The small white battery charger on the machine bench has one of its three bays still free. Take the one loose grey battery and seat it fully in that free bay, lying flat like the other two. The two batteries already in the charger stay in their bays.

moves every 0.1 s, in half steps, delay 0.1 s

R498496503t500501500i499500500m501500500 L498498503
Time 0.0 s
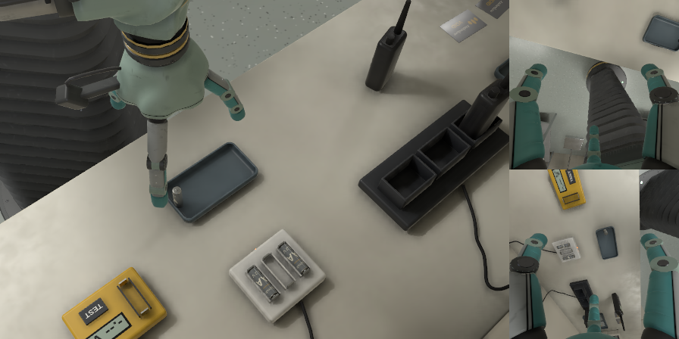C560 R483634333500600500509500600142t500418647i571541647m429541647e414574318 L509637419500600500491500400142t500582647i571459647m429459647e490581488

R495506504504502498500t500509500i492496500m508496500
R492520507511506496500t500512500i490494500m510494500
R488542509520512493500t500511500i491494500m509494500
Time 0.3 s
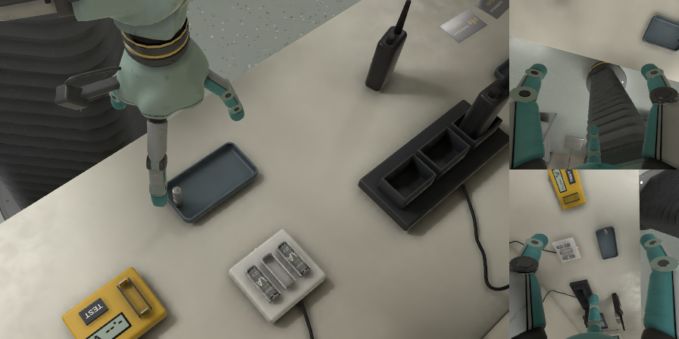C560 R483634333500600501509499600136t500424647i565538647m435538647e413576317 L509637419500600500491500400142t500582647i571459647m429459647e490581488

R484556511529518492500t500508499i491495499m509495499
R482566511536522489500t500506500i491495500m509495500
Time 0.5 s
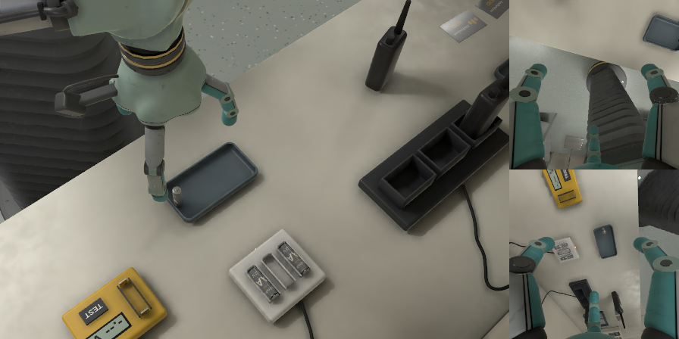C560 R482638334503600507513493599122t500431647i560534647m440534647e411581313 L509637420500600500491500400142t500582647i571459647m429459647e490581488

R480570513537522488500t500505500i491495500m509495500
R483572512537522488500t500506500i490494500m510494500
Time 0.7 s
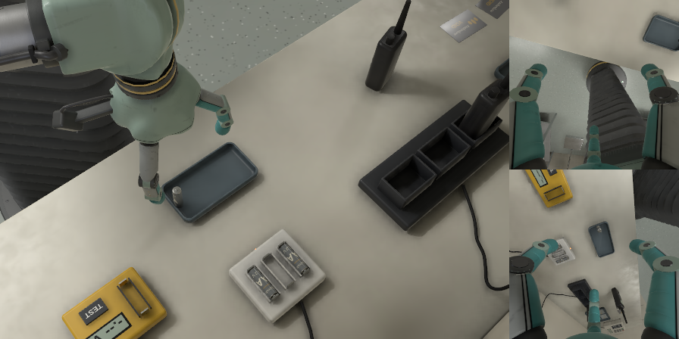C560 R481644335506598517519482596110t500435647i554531647m446531647e407591309 L509637419500600500491500400142t500582647i571459647m429459647e490581488

R483572512537522488500t500507500i490494500m510494500
R484572511537522488500t500508500i490494500m510494500
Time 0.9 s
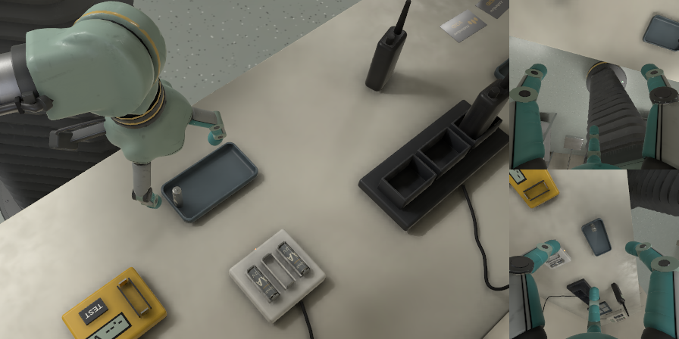C560 R480650336512595527524470592099t500439647i548528647m452528647e403601306 L509637419500600500491500400142t500582647i571459647m429459647e490581488

R484572511537522488500t500508500i490494500m510494500
R484570511537522488500t500508500i490494500m510494500e458662499
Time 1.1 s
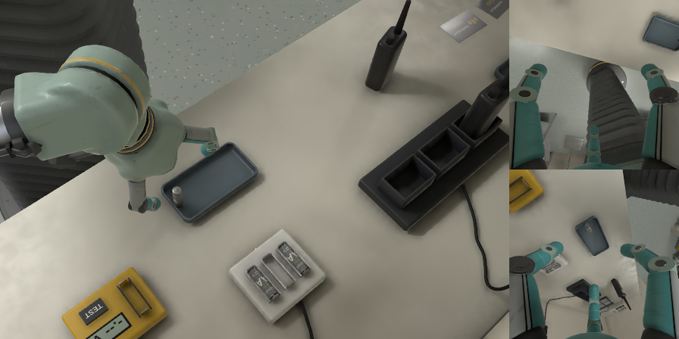C560 R479657337517591537529460587086t500444647i542524647m458524647e398615305 L509637419500600500491500400142t500582647i571459647m429459647e490581488

R484570508536522489500t500508500i490494500m510494500e456660512
R484564508533520490500t500509500i489494500m511494500
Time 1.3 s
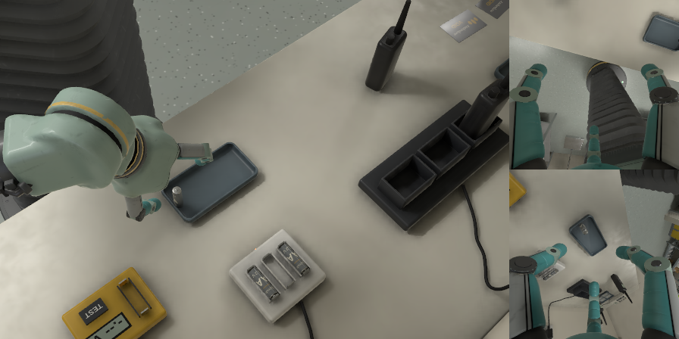C560 R478663338523586545533449580074t500449647i536521647m464521647e395630305 L509637419500600500491500400142t500582647i571459647m429459647e490581488

R487556508529516492500t500512500i489494500m511494500
R491540508522512494500t500512500i489494500m511494500
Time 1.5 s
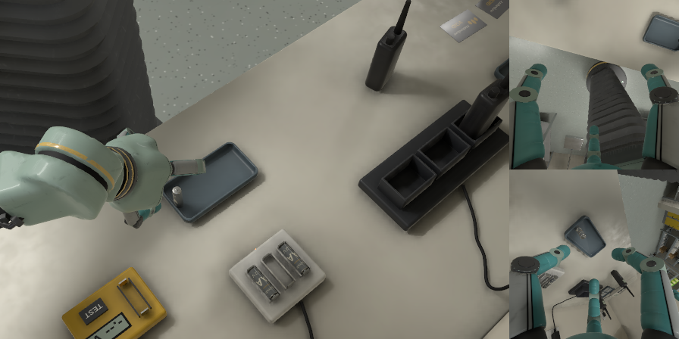C560 R477668338529580552536441572060t500455647i530517647m470517647e391641307 L509637419500600500491500400142t500582647i571459647m429459647e490581488

R494528505515508496500t500512500i494496500m506496500
R498516503508506496500t500512500i495497500m505497500
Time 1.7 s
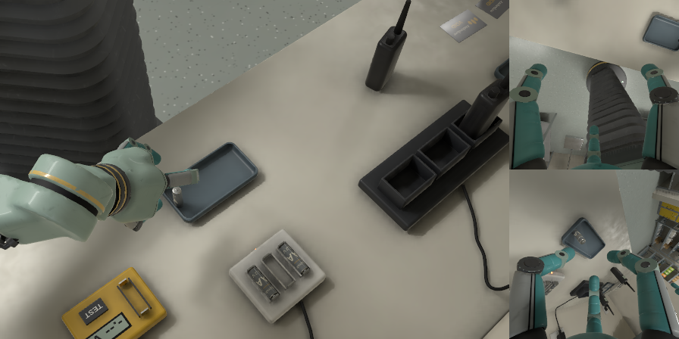C560 R477672339532576556537435567045t500463647i524514647m476514647e389646309 L509637419500600500491500400142t500582647i571459647m429459647e490581488

Rt500513500i496498500m504498500
Rt500504498i493496497m507496497
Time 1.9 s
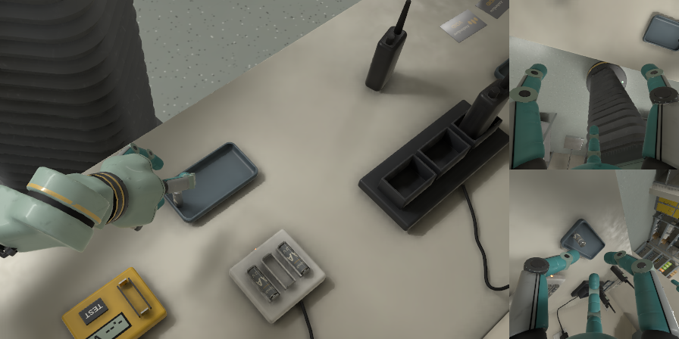C560 R477674339534575558537433565037t500470647i521512647m479512647e389647310 L509637420500600500491500400142t500582647i571459647m429459647e490581488

R496496502t500514494i479488489m521488489
Rt500505499i495497498m505497498
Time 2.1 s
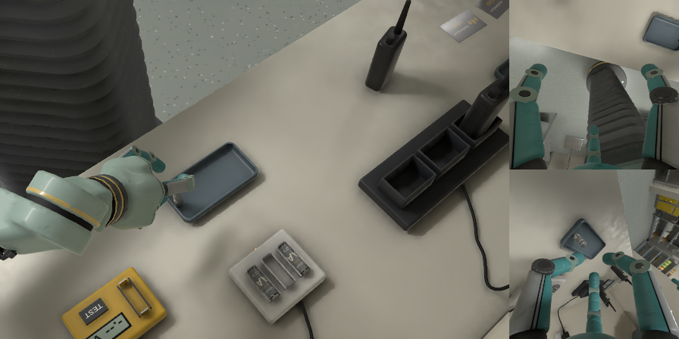C560 R477674339534574558537433564027t500475646i517510645m483510645e389648310 L509637419500600500491500400142t500582647i571459647m429459647e490581488

Rt500513496i489493494m511493494
Rt500496503i511506505m489506505
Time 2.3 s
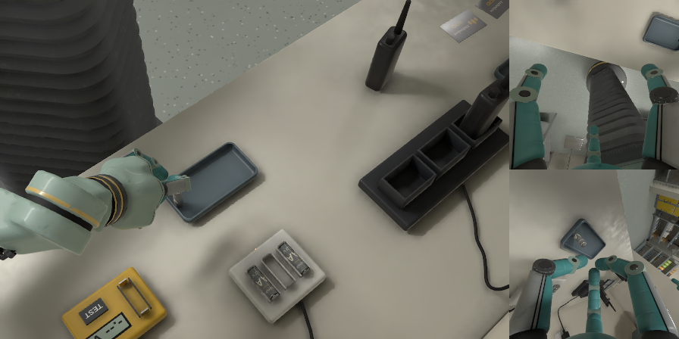C560 R477674339534574558537433564010t500482644i509505642m491505642e389648310 L509637419500600500491500400142t500582647i571459647m429459647e490581488

Rt500495503
Rm489507505
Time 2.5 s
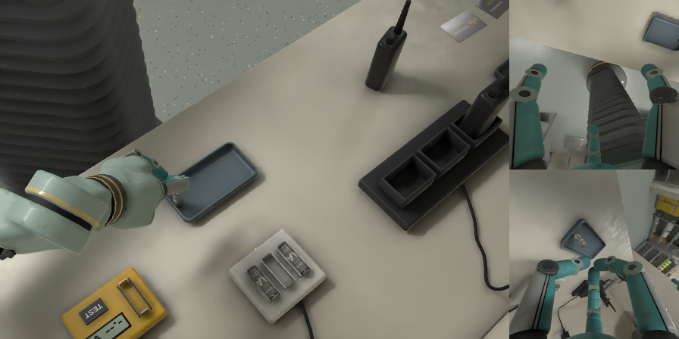C560 R477674339534574558537433564013t500482644i511506643m489506643e389648310 L509637419500600500491500400142t500582647i571459647m429459647e490581488

R496494505i505503502m495503502
hold
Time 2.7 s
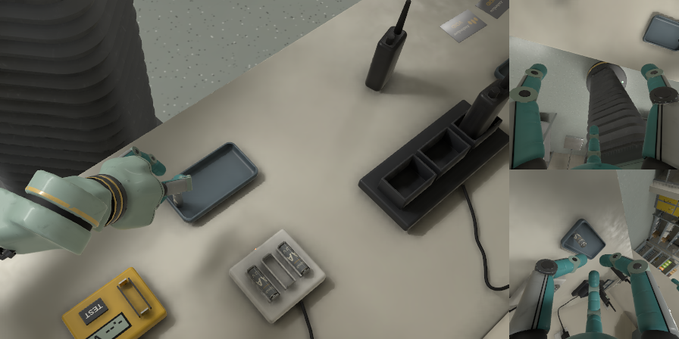C560 R477674339534574558537433564026t500478646i518510646m482510646e389648310 L509637419500600500491500400142t500582647i571459647m429459647e490581488

hold
R495496504
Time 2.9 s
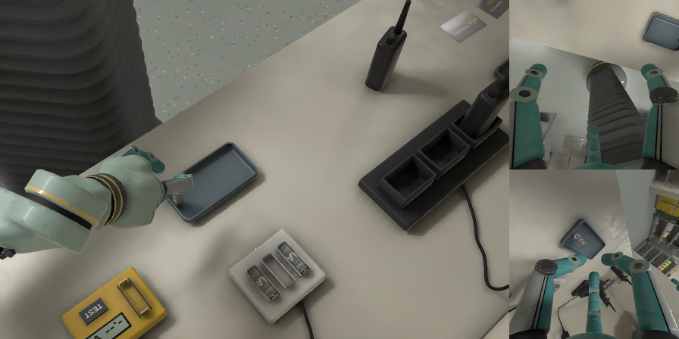C560 R477673339534574557537433564027t500478647i519511646m481511646e389648310 L509637419500600500491500400142t500582647i571459647m429459647e490581488

hold
hold
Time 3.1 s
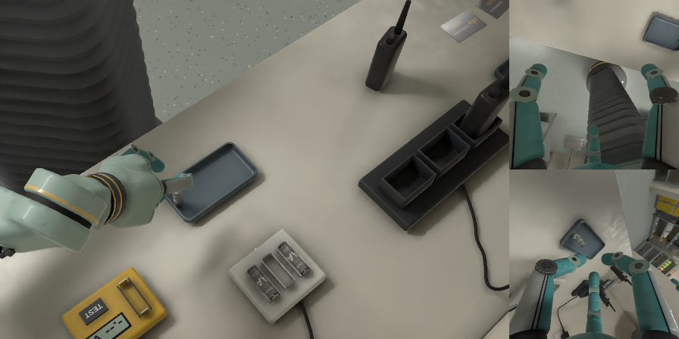C560 R476673339534574558537433564027t500478647i519511646m481511646e388648310 L509637419500600500491500400142t500582647i571459647m429459647e490581488

R499524504
R502550507
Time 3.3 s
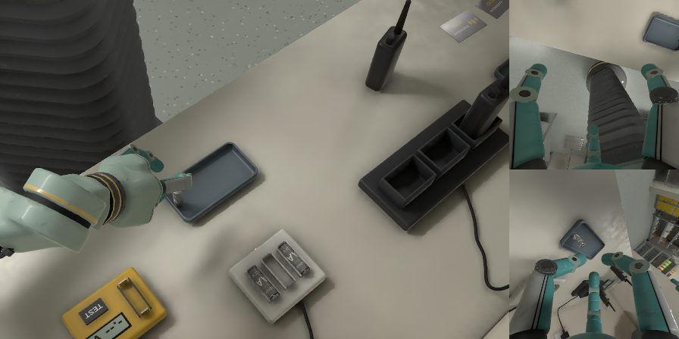C560 R476674339534574557537433564027t500478647i519511646m481511646e388648310 L509637419500600500491500400142t500582647i571459647m429459647e490581488

R504572508
R504574508
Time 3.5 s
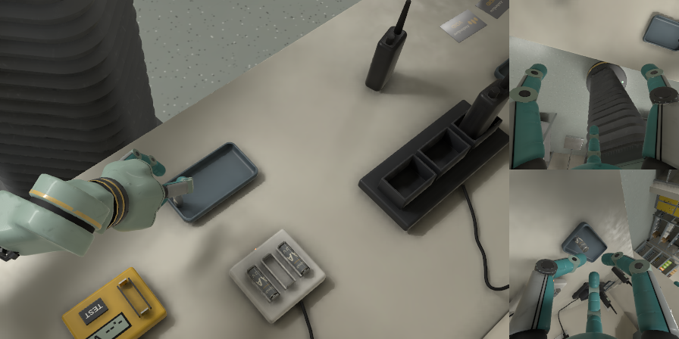C560 R477680340534574558537433564028t500478647i519511646m481511646e388650311 L509637419500600500491500400142t500582647i571459647m429459647e490581488

R501564508
R500550507
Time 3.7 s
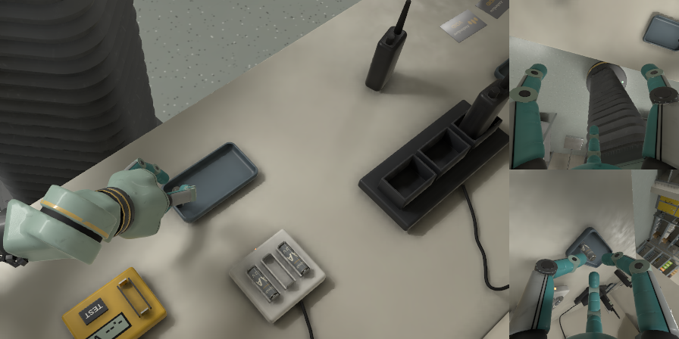C560 R477687340534574558537433564028t500478647i519511646m481511646e388653312 L509637419500600500491500400142t500582647i571459647m429459647e490581488

R500532507
R499520504
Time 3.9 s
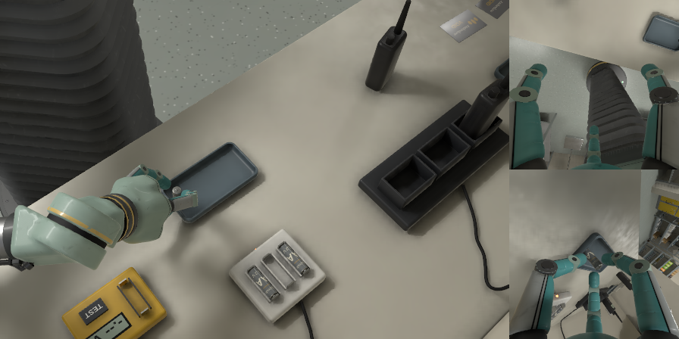C560 R478690341534574558537433564028t500478647i519511646m481511646e388655312 L509637419500600500491500400142t500582647i571459647m429459647e490581488

hold
hold
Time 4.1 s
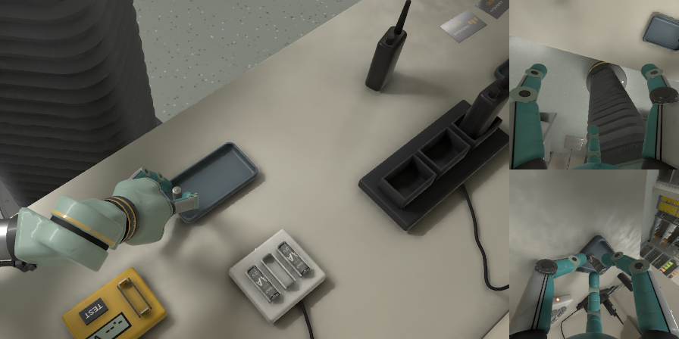C560 R478692341534574558537433564028t500478647i519511646m481511646e388655313 L509637419500600500491500400142t500582647i571459647m429459647e490581488

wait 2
Rt500505500i496498500m504498500
hold
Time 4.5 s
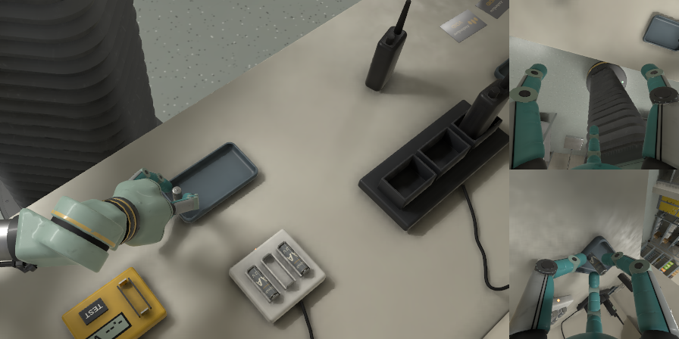C560 R478692341534574558537433564027t500478647i519511646m481511646e388655313 L509637419500600500491500400142t500582647i571459647m429459647e490581488

Rt500505500i496498500
Rt500505500i496498500m504498500
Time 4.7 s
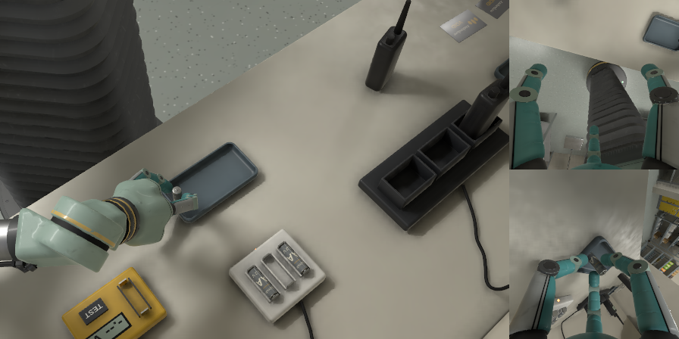C560 R478692341534574557537433564020t500482647i516509646m484509646e388655313 L509637419500600500491500400142t500582647i571459647m429459647e490581488

Rt500504500i496498500m504498500
Rt500501500i499500500m501499500
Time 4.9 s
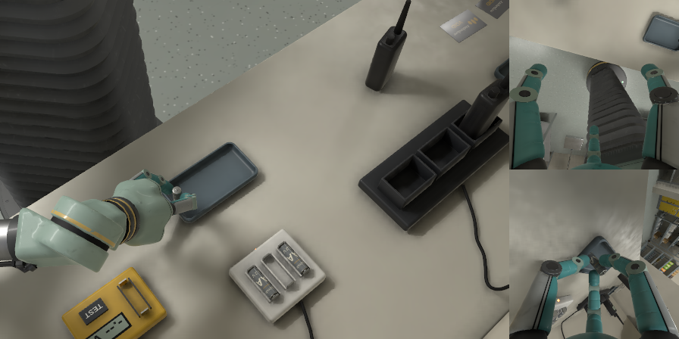C560 R478692341534574558537433564016t500485647i514508647m486508646e388655313 L509637419500600500491500400142t500582647i571459647m429459647e490581488

Rt500503498i495497497m504497497
Rt500504497i494497496m506497496
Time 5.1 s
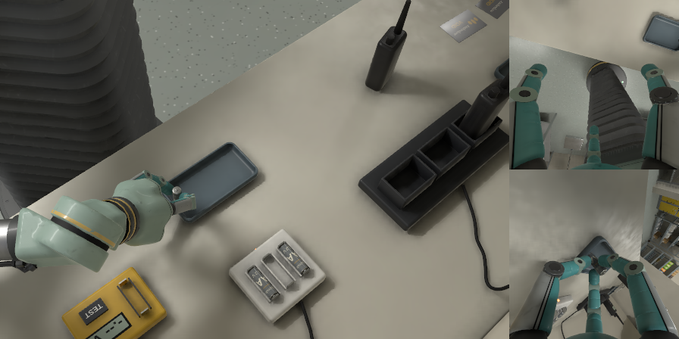C560 R478692341534574558537433564015t500486647i514508647m486508647e388655313 L509637419500600500491500400142t500582647i571459647m429459647e490581488

R499492502498498499500t500505498i493496497m507497497
R502480501496496499500
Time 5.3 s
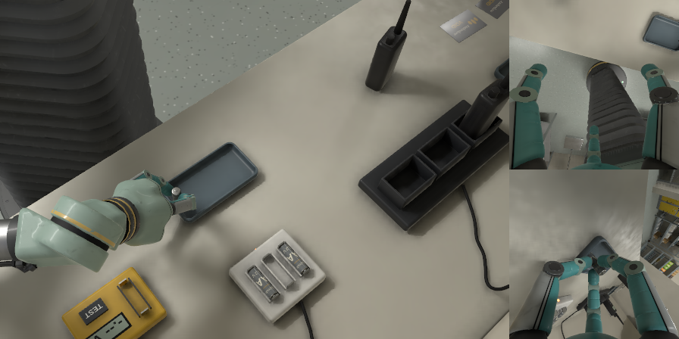C560 R478692341534574558537433564010t500489644i513506645m487506645e388655313 L509637419500600500491500400142t500582647i571459647m429459647e490581488

R504470501486490499500m506498498
R510462500474484498500
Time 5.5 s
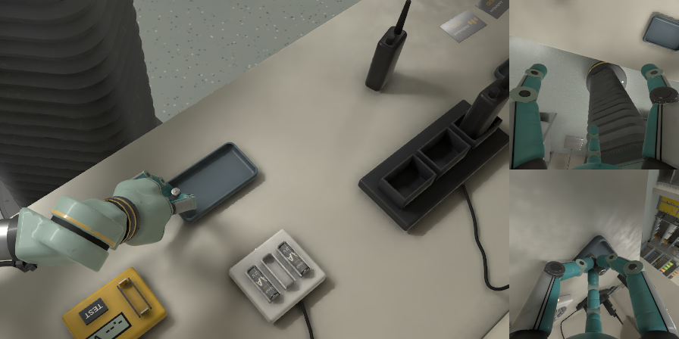C560 R478690341533575557536434566009t500491644i513505646m487506646e389653312 L509637419500600500491500400142t500582647i571459647m429459647e490581488

R514462498465478496500
R520464497461474496500
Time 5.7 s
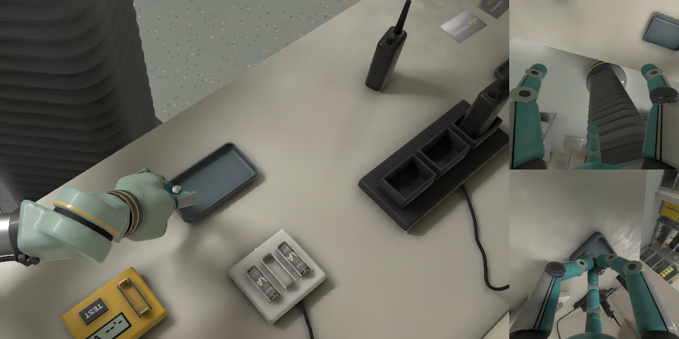C560 R479688340531579552533439573009t500491645i513505646m487505646e391648309 L509637419500600500491500400142t500582647i571459647m429459647e490581488

R522466494460472497500e552424477
R524468491460472497500e555436484
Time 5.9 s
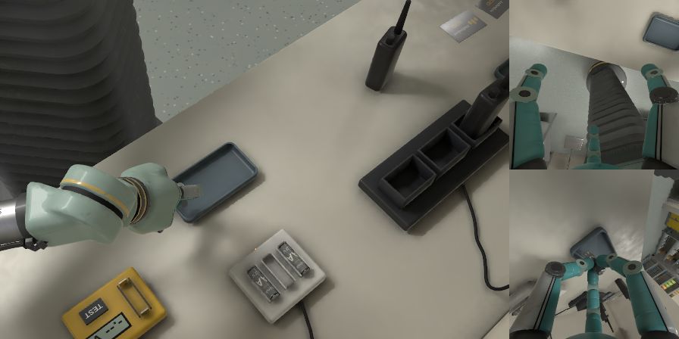C560 R481685340528585545526448581009t500491645i513505646m487505646e396641307 L509637419500600500491500400142t500582647i571459647m429459647e490581488

R527470488460474497500e556462492
R529474484459474494500
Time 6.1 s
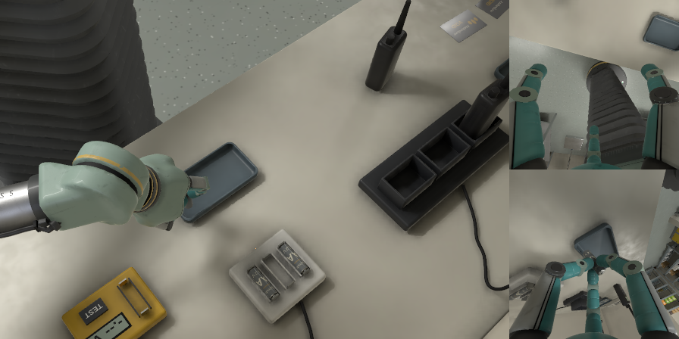C560 R483683339525589537518458589009t500491645i513505646m487505646e400636306 L509637420500600500491500400142t500582647i571459647m429459647e490581488

R532476484459474494500
R535478484458472496500
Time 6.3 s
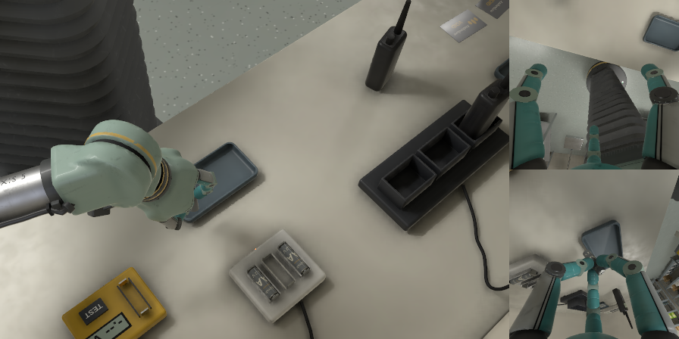C560 R486681337524593528511469594009t500491645i513505646m487505646e404636306 L509637419500600500491500400142t500582647i571459647m429459647e490581488

R536478485458472496500
R539482484458472496500
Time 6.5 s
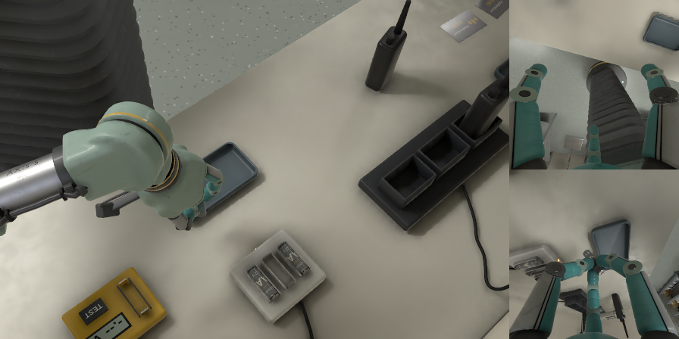C560 R489680335523596518503481598009t500491645i513505646m487505646e410637307 L509637419500600500491500400142t500582647i571459647m429459647e490581488

R539484484458472496500
R539488482460474497500
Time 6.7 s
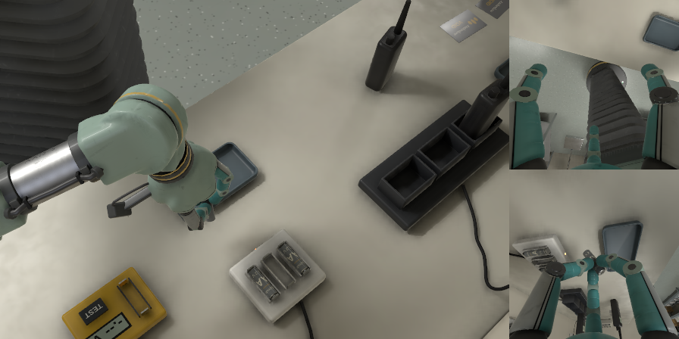C560 R492678333523597509494493600009t500491645i513505646m487505646e415637308 L509637419500600500491500400142t500582647i571459647m429459647e490581488

R539490482460474497500
R540492480461474496500
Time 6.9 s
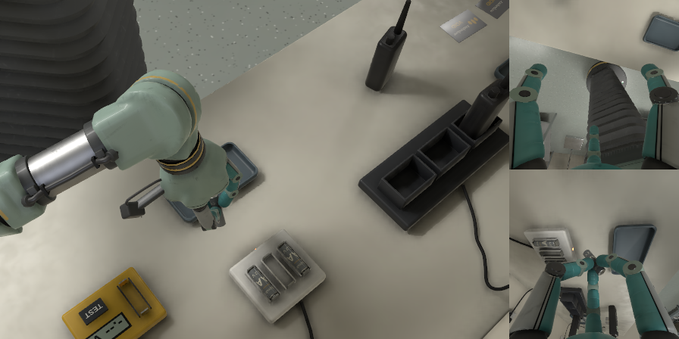C560 R496678331523597499486505599009t500491645i513505646m487505646e419637309 L510637420500600500491500400142t500582647i571459647m429459647e490581488

R539496482459472494500m507499497
R537498480458472496500
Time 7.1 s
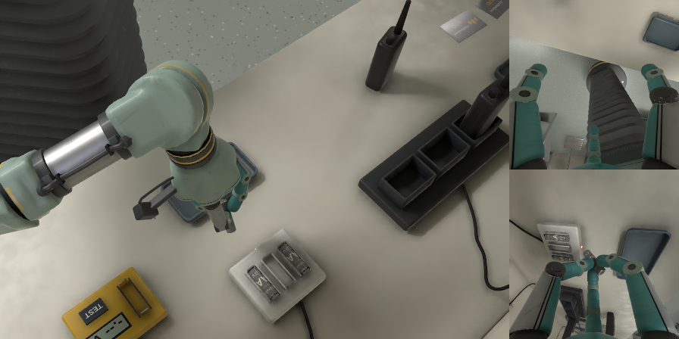C560 R500677329524596489479516596009t500491645i513505646m487505646e422637310 L509637419500600500491500400142t500582647i571459647m429459647e490581488

R536502482458472496500e534490508
R535502484458474496500e531482506
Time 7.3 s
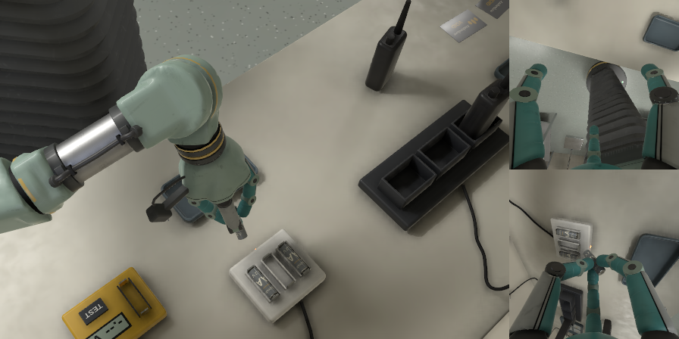C560 R503678327527594480471528592008t500491644i513505646m487505646e425637310 L509637419500600500491500400142t500582647i571459647m429459647e490581488

R532506484459474494500e526478505
R529508484461474496500e519472502
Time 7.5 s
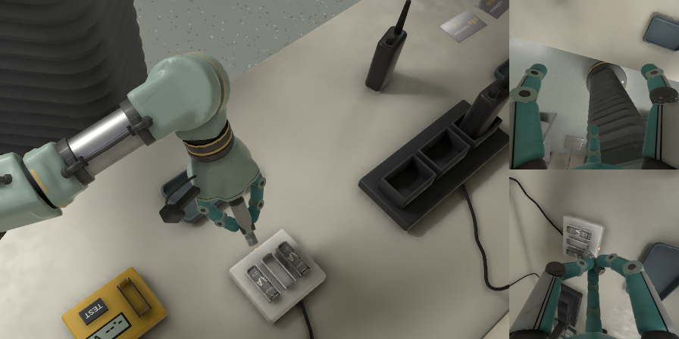C560 R506678325530591471465539585008t500491644i513505646m487505646e427634310 L509638419500600500491500400142t500582647i571459647m429459647e490581488

R525510486464474495500e517456500
R521510488467478498500e518442499
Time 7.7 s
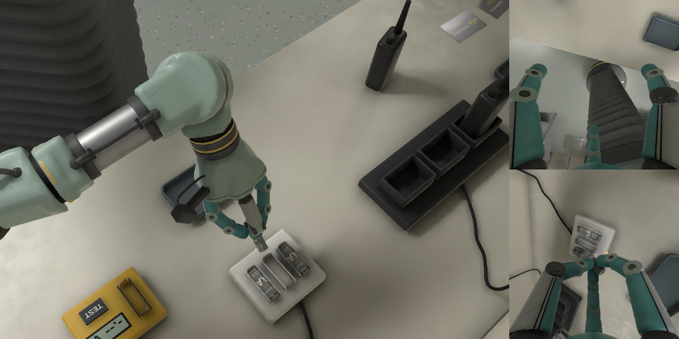C560 R509679323533587463459549577008t500491644i513505646m487505646e428631310 L509637419500600500491500400142t500582647i571459647m429459647e490581488

R516510492470480497500m506500498e522438501
R511510496477484498500e520444503
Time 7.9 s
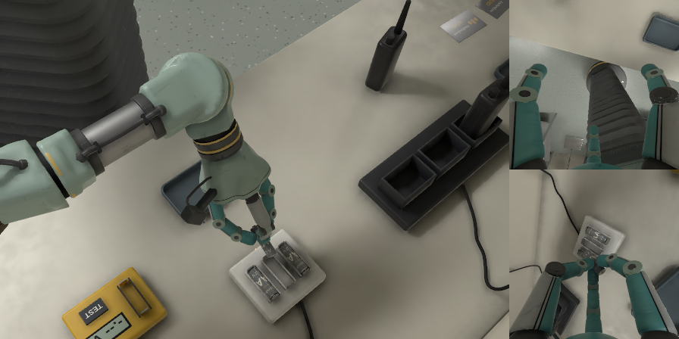C560 R511680322537583457454556569008t500491644i513505646m487505646e430626310 L509637419500600500491500400142t500582647i571459647m429459647e490581488

R505506496481488498500e519454504
R501502498m506498497
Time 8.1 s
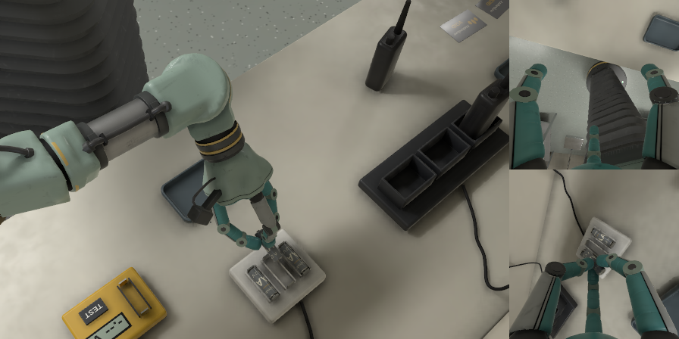C560 R513681321540579453451561562009t500491644i513505646m487506646e431621311 L509637420500600500491500400142t500582647i571459647m429459647e490581488

L496498502
hold
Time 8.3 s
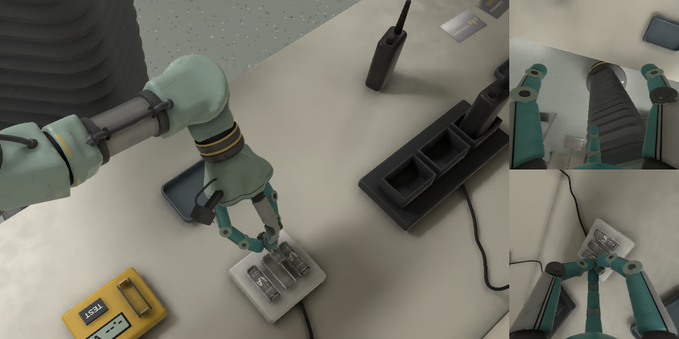C560 R513681321540577451451563560008t500491644i513505646m487505646e432620311 L509638420500600500491500400142t500582647i571459647m429459647e490581488

hold
Rm506499498
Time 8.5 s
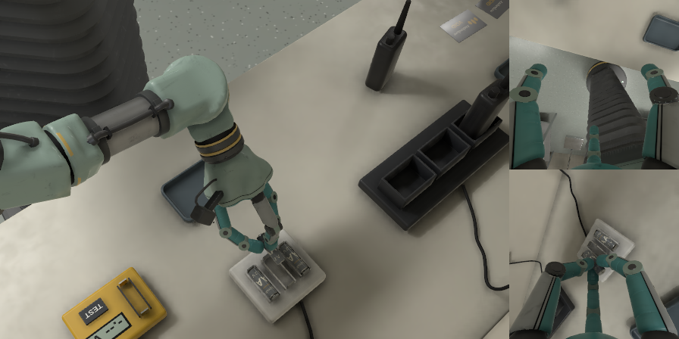C560 R513681320540577451451563560008t500491644i513505646m487505645e432620311 L509637419500600500491500400142t500582647i571459647m429459647e490581488

R499500502
R504510495500502500500e512498504
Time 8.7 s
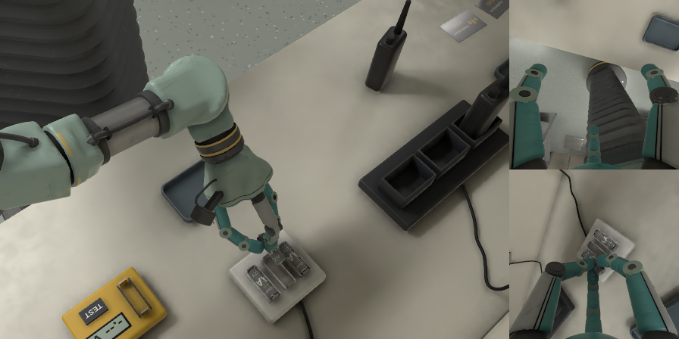C560 R513682320540578451450563560008t500491644i513505646m487505646e432620311 L509637419500600500491500400142t500582647i571459647m429459647e490581487

R508522489498504499500e520496507
R515530484496506499500e529496512
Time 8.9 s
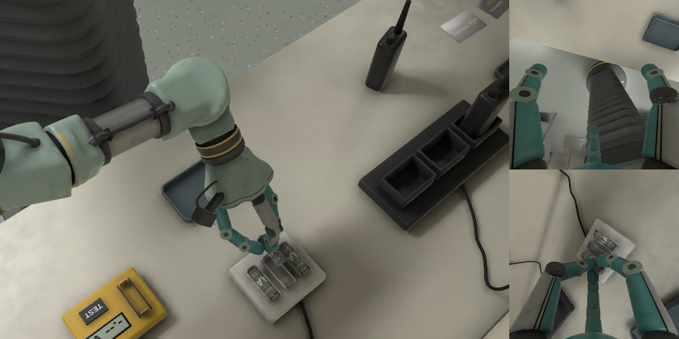C560 R514683320540577451451563560008t500491644i513505646m487505646e433619311 L509637419500600500491500400142t500582647i571459647m429459647e490581488

R515534484e527500510
R511528488
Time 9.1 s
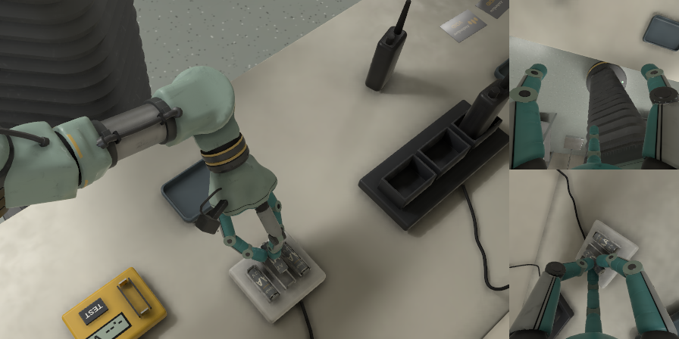C560 R515686318539577449452564560008t500491644i513505646m487505646e435619312 L509637419500600500491500400142t500582647i571459647m429459647e490581488

R506520492498502499500
R501510496
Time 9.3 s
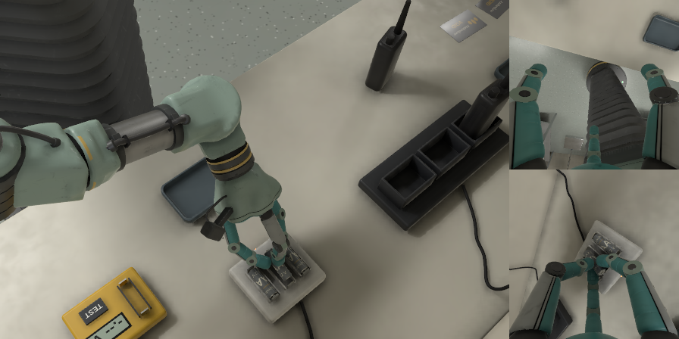C560 R516689317539576449452564560008t500491644i513505646m487505646e436620313 L510638419500600500491500400142t500582647i571459647m429459647e490581488

R500506497
R501502498
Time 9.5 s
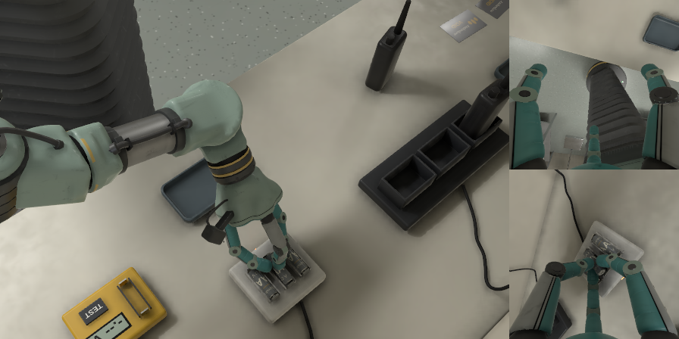C560 R516690316539576448453565560008t500491644i513505646m487505646e436620313 L509637419500600500491500400142t500582647i571459647m429459647e490581488

R500502500
hold
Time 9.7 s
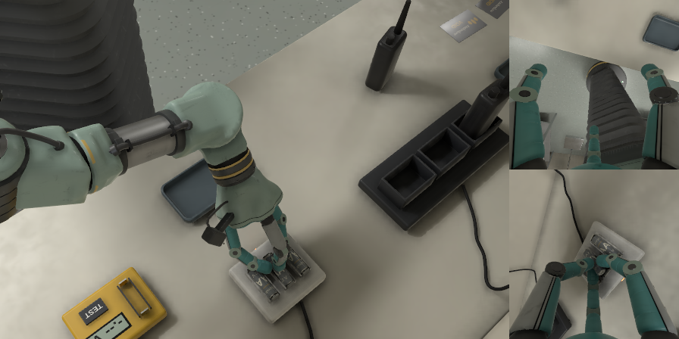C560 R517690316539576448453565560008t500491644i513505646m487505646e437620313 L509637419500600500491500400142t500582647i571459647m429459647e490581488

hold
R499498502
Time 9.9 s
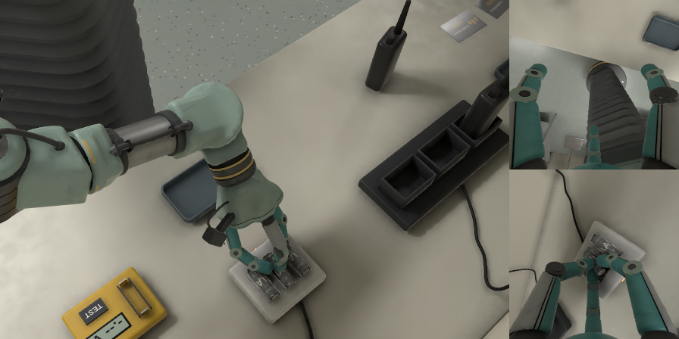C560 R516690316539576448453565560008t500491644i513505646m487505646e437620313 L509637419500600500491500400142t500582647i571459647m429459647e490581488

hold
Rm506500497
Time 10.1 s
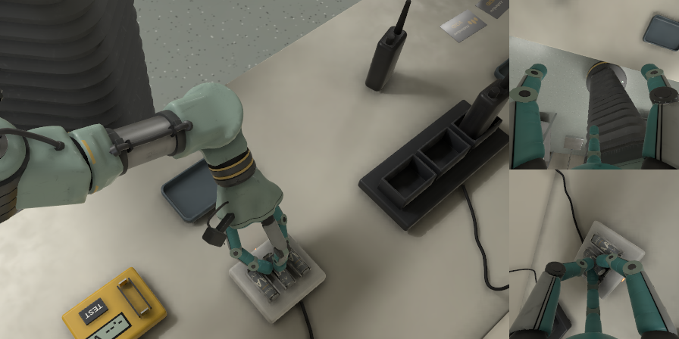C560 R517690316539576448453565560008t500491644i513505646m487505646e437620313 L509637419500600500491500400142t500582647i571459647m429459647e490581487

hold
R499498502500500500500
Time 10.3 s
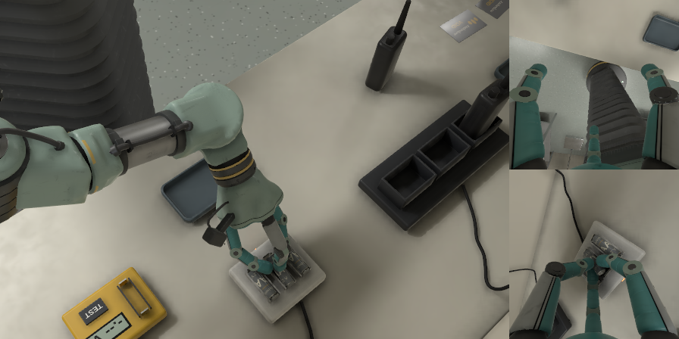C560 R517690316539576448453565560008t500491644i513505646m487505645e437620313 L509637419500600500491500400142t500582647i571459647m429459647e490581487

Rm506501498
hold
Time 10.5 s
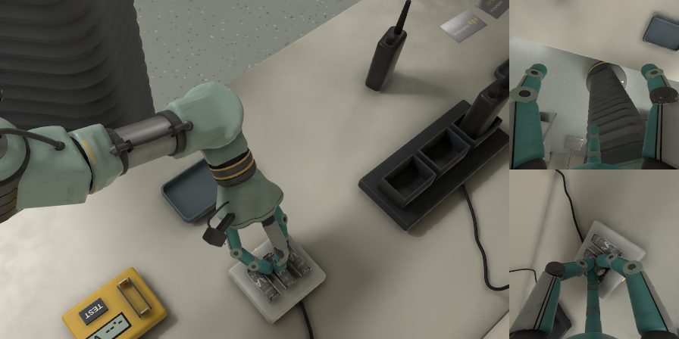C560 R517690316539576449453565560008t500491644i513505646m487505645e437620313 L509637419500600500491500400142t500582647i571459647m429459647e490581487

Ri495498498
R497496500i498499499m503500499
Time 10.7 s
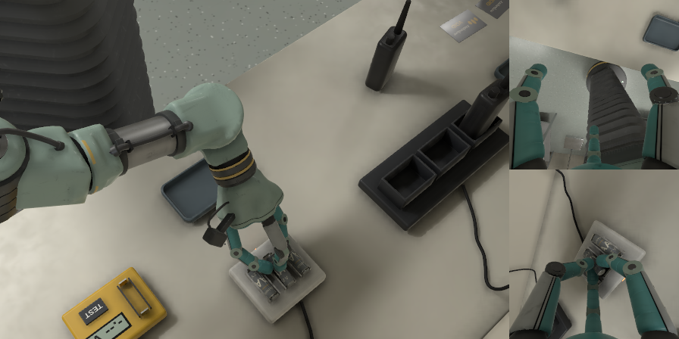C560 R517690316539576449453565560008t500491644i513505646m487505645e437620313 L509637419500600500491500400142t500582647i571459647m429459647e490581487

R497494500t500499500i500501500m499500500
R500490500t500498500i501501500m498501500
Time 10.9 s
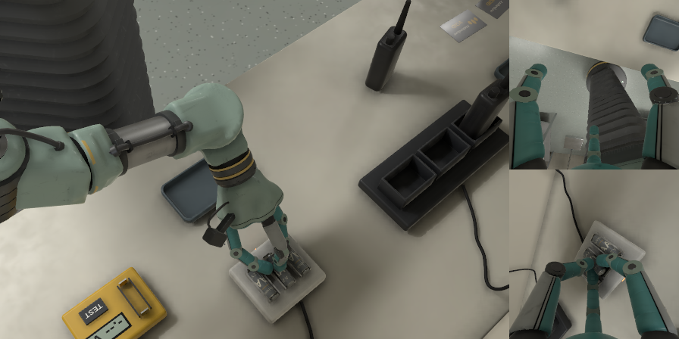C560 R516690316539576449453565560009t500491644i514505646m487505645e436620313 L509637419500600500491500400142t500582647i571459647m429459647e490581487

R499484502t500496500i502502500m497502500
R498470503t500496500i503502500m497502500
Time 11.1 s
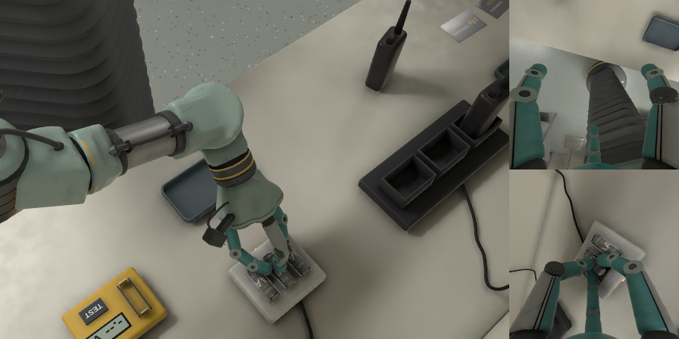C560 R517690316539576449453565560012t500489644i514506646m485506645e436620313 L509637419500600500491500400142t500582647i571459647m429459647e490581487

R494454508t500493501i503503500m498502500
R488430516t500494502m498503501
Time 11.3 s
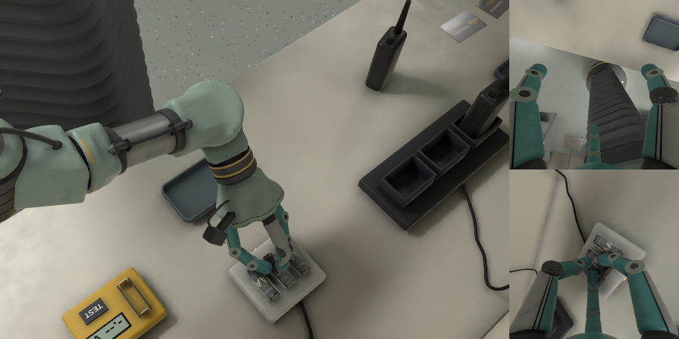C560 R517687316539576449453565560017t500486645i516507646m484507645e436619312 L509637419500600500491500400142t500582647i571459647m429459647e490581488

R478410526t500495501i502502500
R468400539t500497501i501502500m499502501
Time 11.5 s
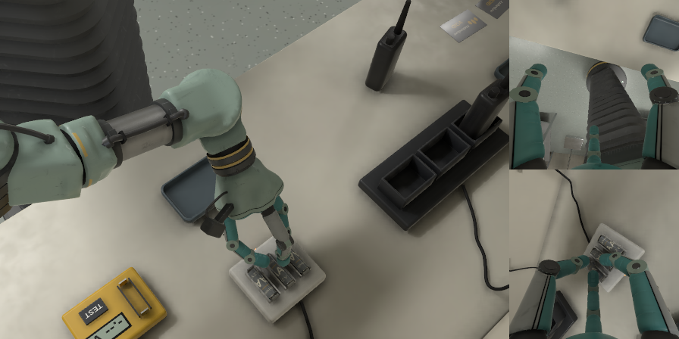C560 R515680318539576449453565560022t500482646i517509646m483509646e434616312 L509637419500600500491500400142t500582647i571459647m429459647e490581488

R460400547
R461420548
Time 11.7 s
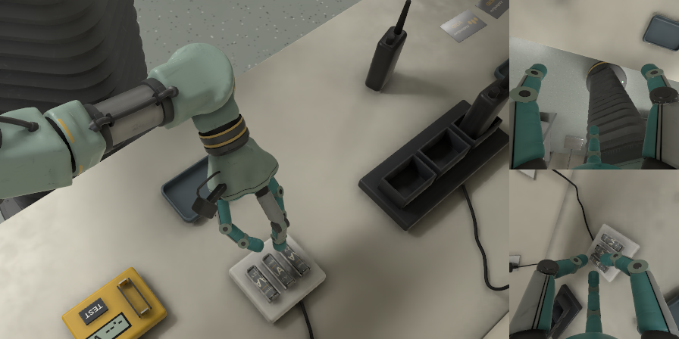C560 R512672321539576449453565560024t500481646i518510646m483509646e433613311 L509637419500600500491500400142t500582647i571459647m429459647e490581488

R464442541t500499500m500501500
R477466528
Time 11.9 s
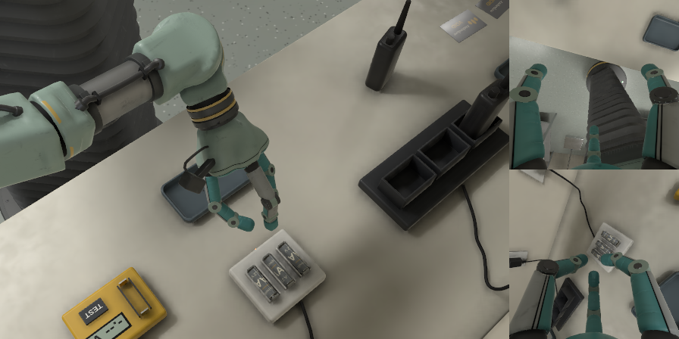C560 R509666325539576449453565560024t500480646i518510646m483510646e432611311 L509637419500600500491500400142t500582647i571459647m429459647e490581488

hold
hold
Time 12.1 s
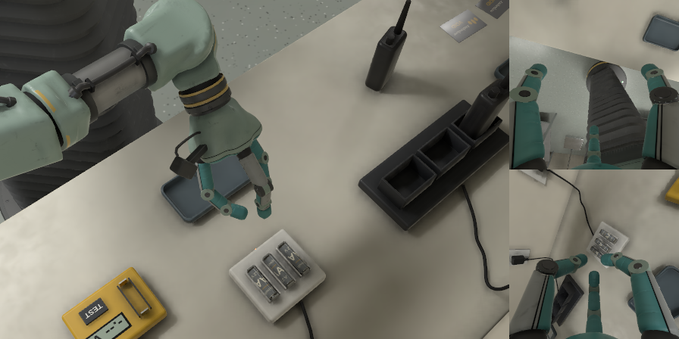C560 R508664327539576449453565560024t500480646i518510646m483510646e432610311 L509637419500600500491500400142t500582647i571459647m429459647e490581487

hold
hold
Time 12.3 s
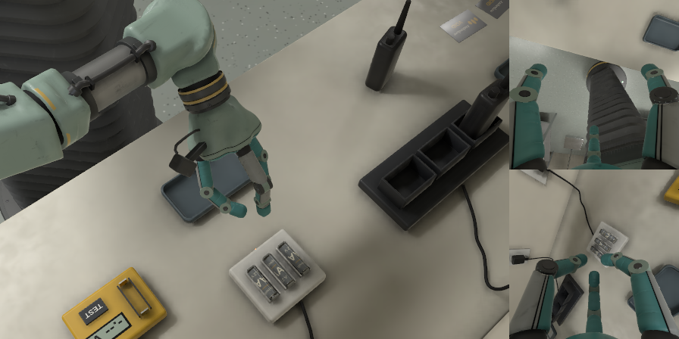C560 R508664326539576449453565560024t500480646i518510646m483510646e432610311 L509637419500600500491500400142t500582647i571459647m429459647e490581487

hold
hold
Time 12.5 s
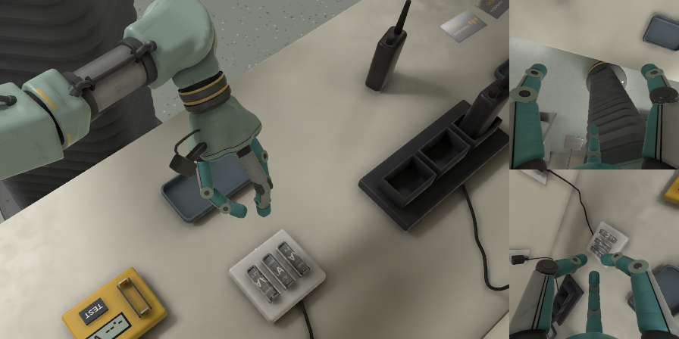C560 R508664326539576449453565560024t500480646i518510646m483510646e432610311 L509637419500600500491500400142t500582647i571459647m429459647e490581487

hold
hold
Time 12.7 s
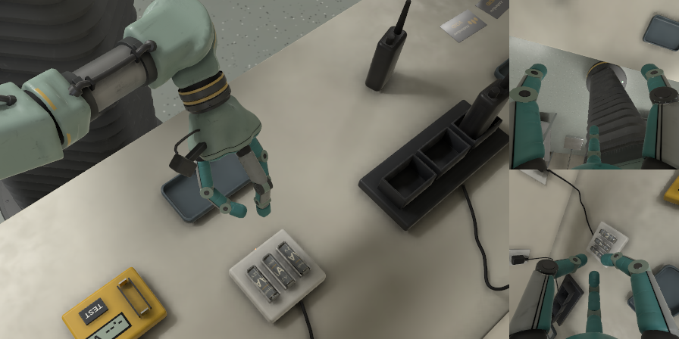C560 R508664326539576449453565560024t500480646i518510646m483510646e432610311 L509637419500600500491500400142t500582647i571459647m429459647e490581487

hold
hold
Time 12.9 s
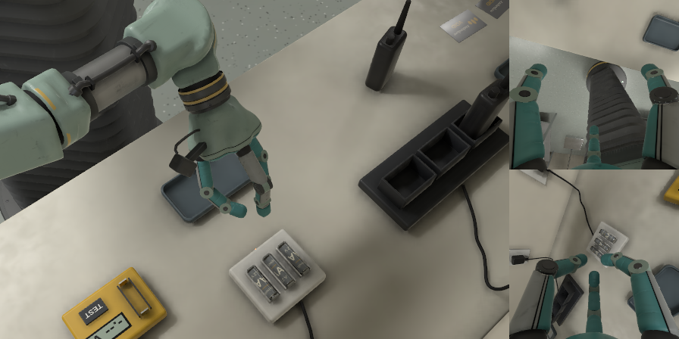C560 R508664326539576449453565560024t500480646i518510646m483510646e432610311 L509637419500600500491500400142t500582647i571459647m429459647e490581487

done
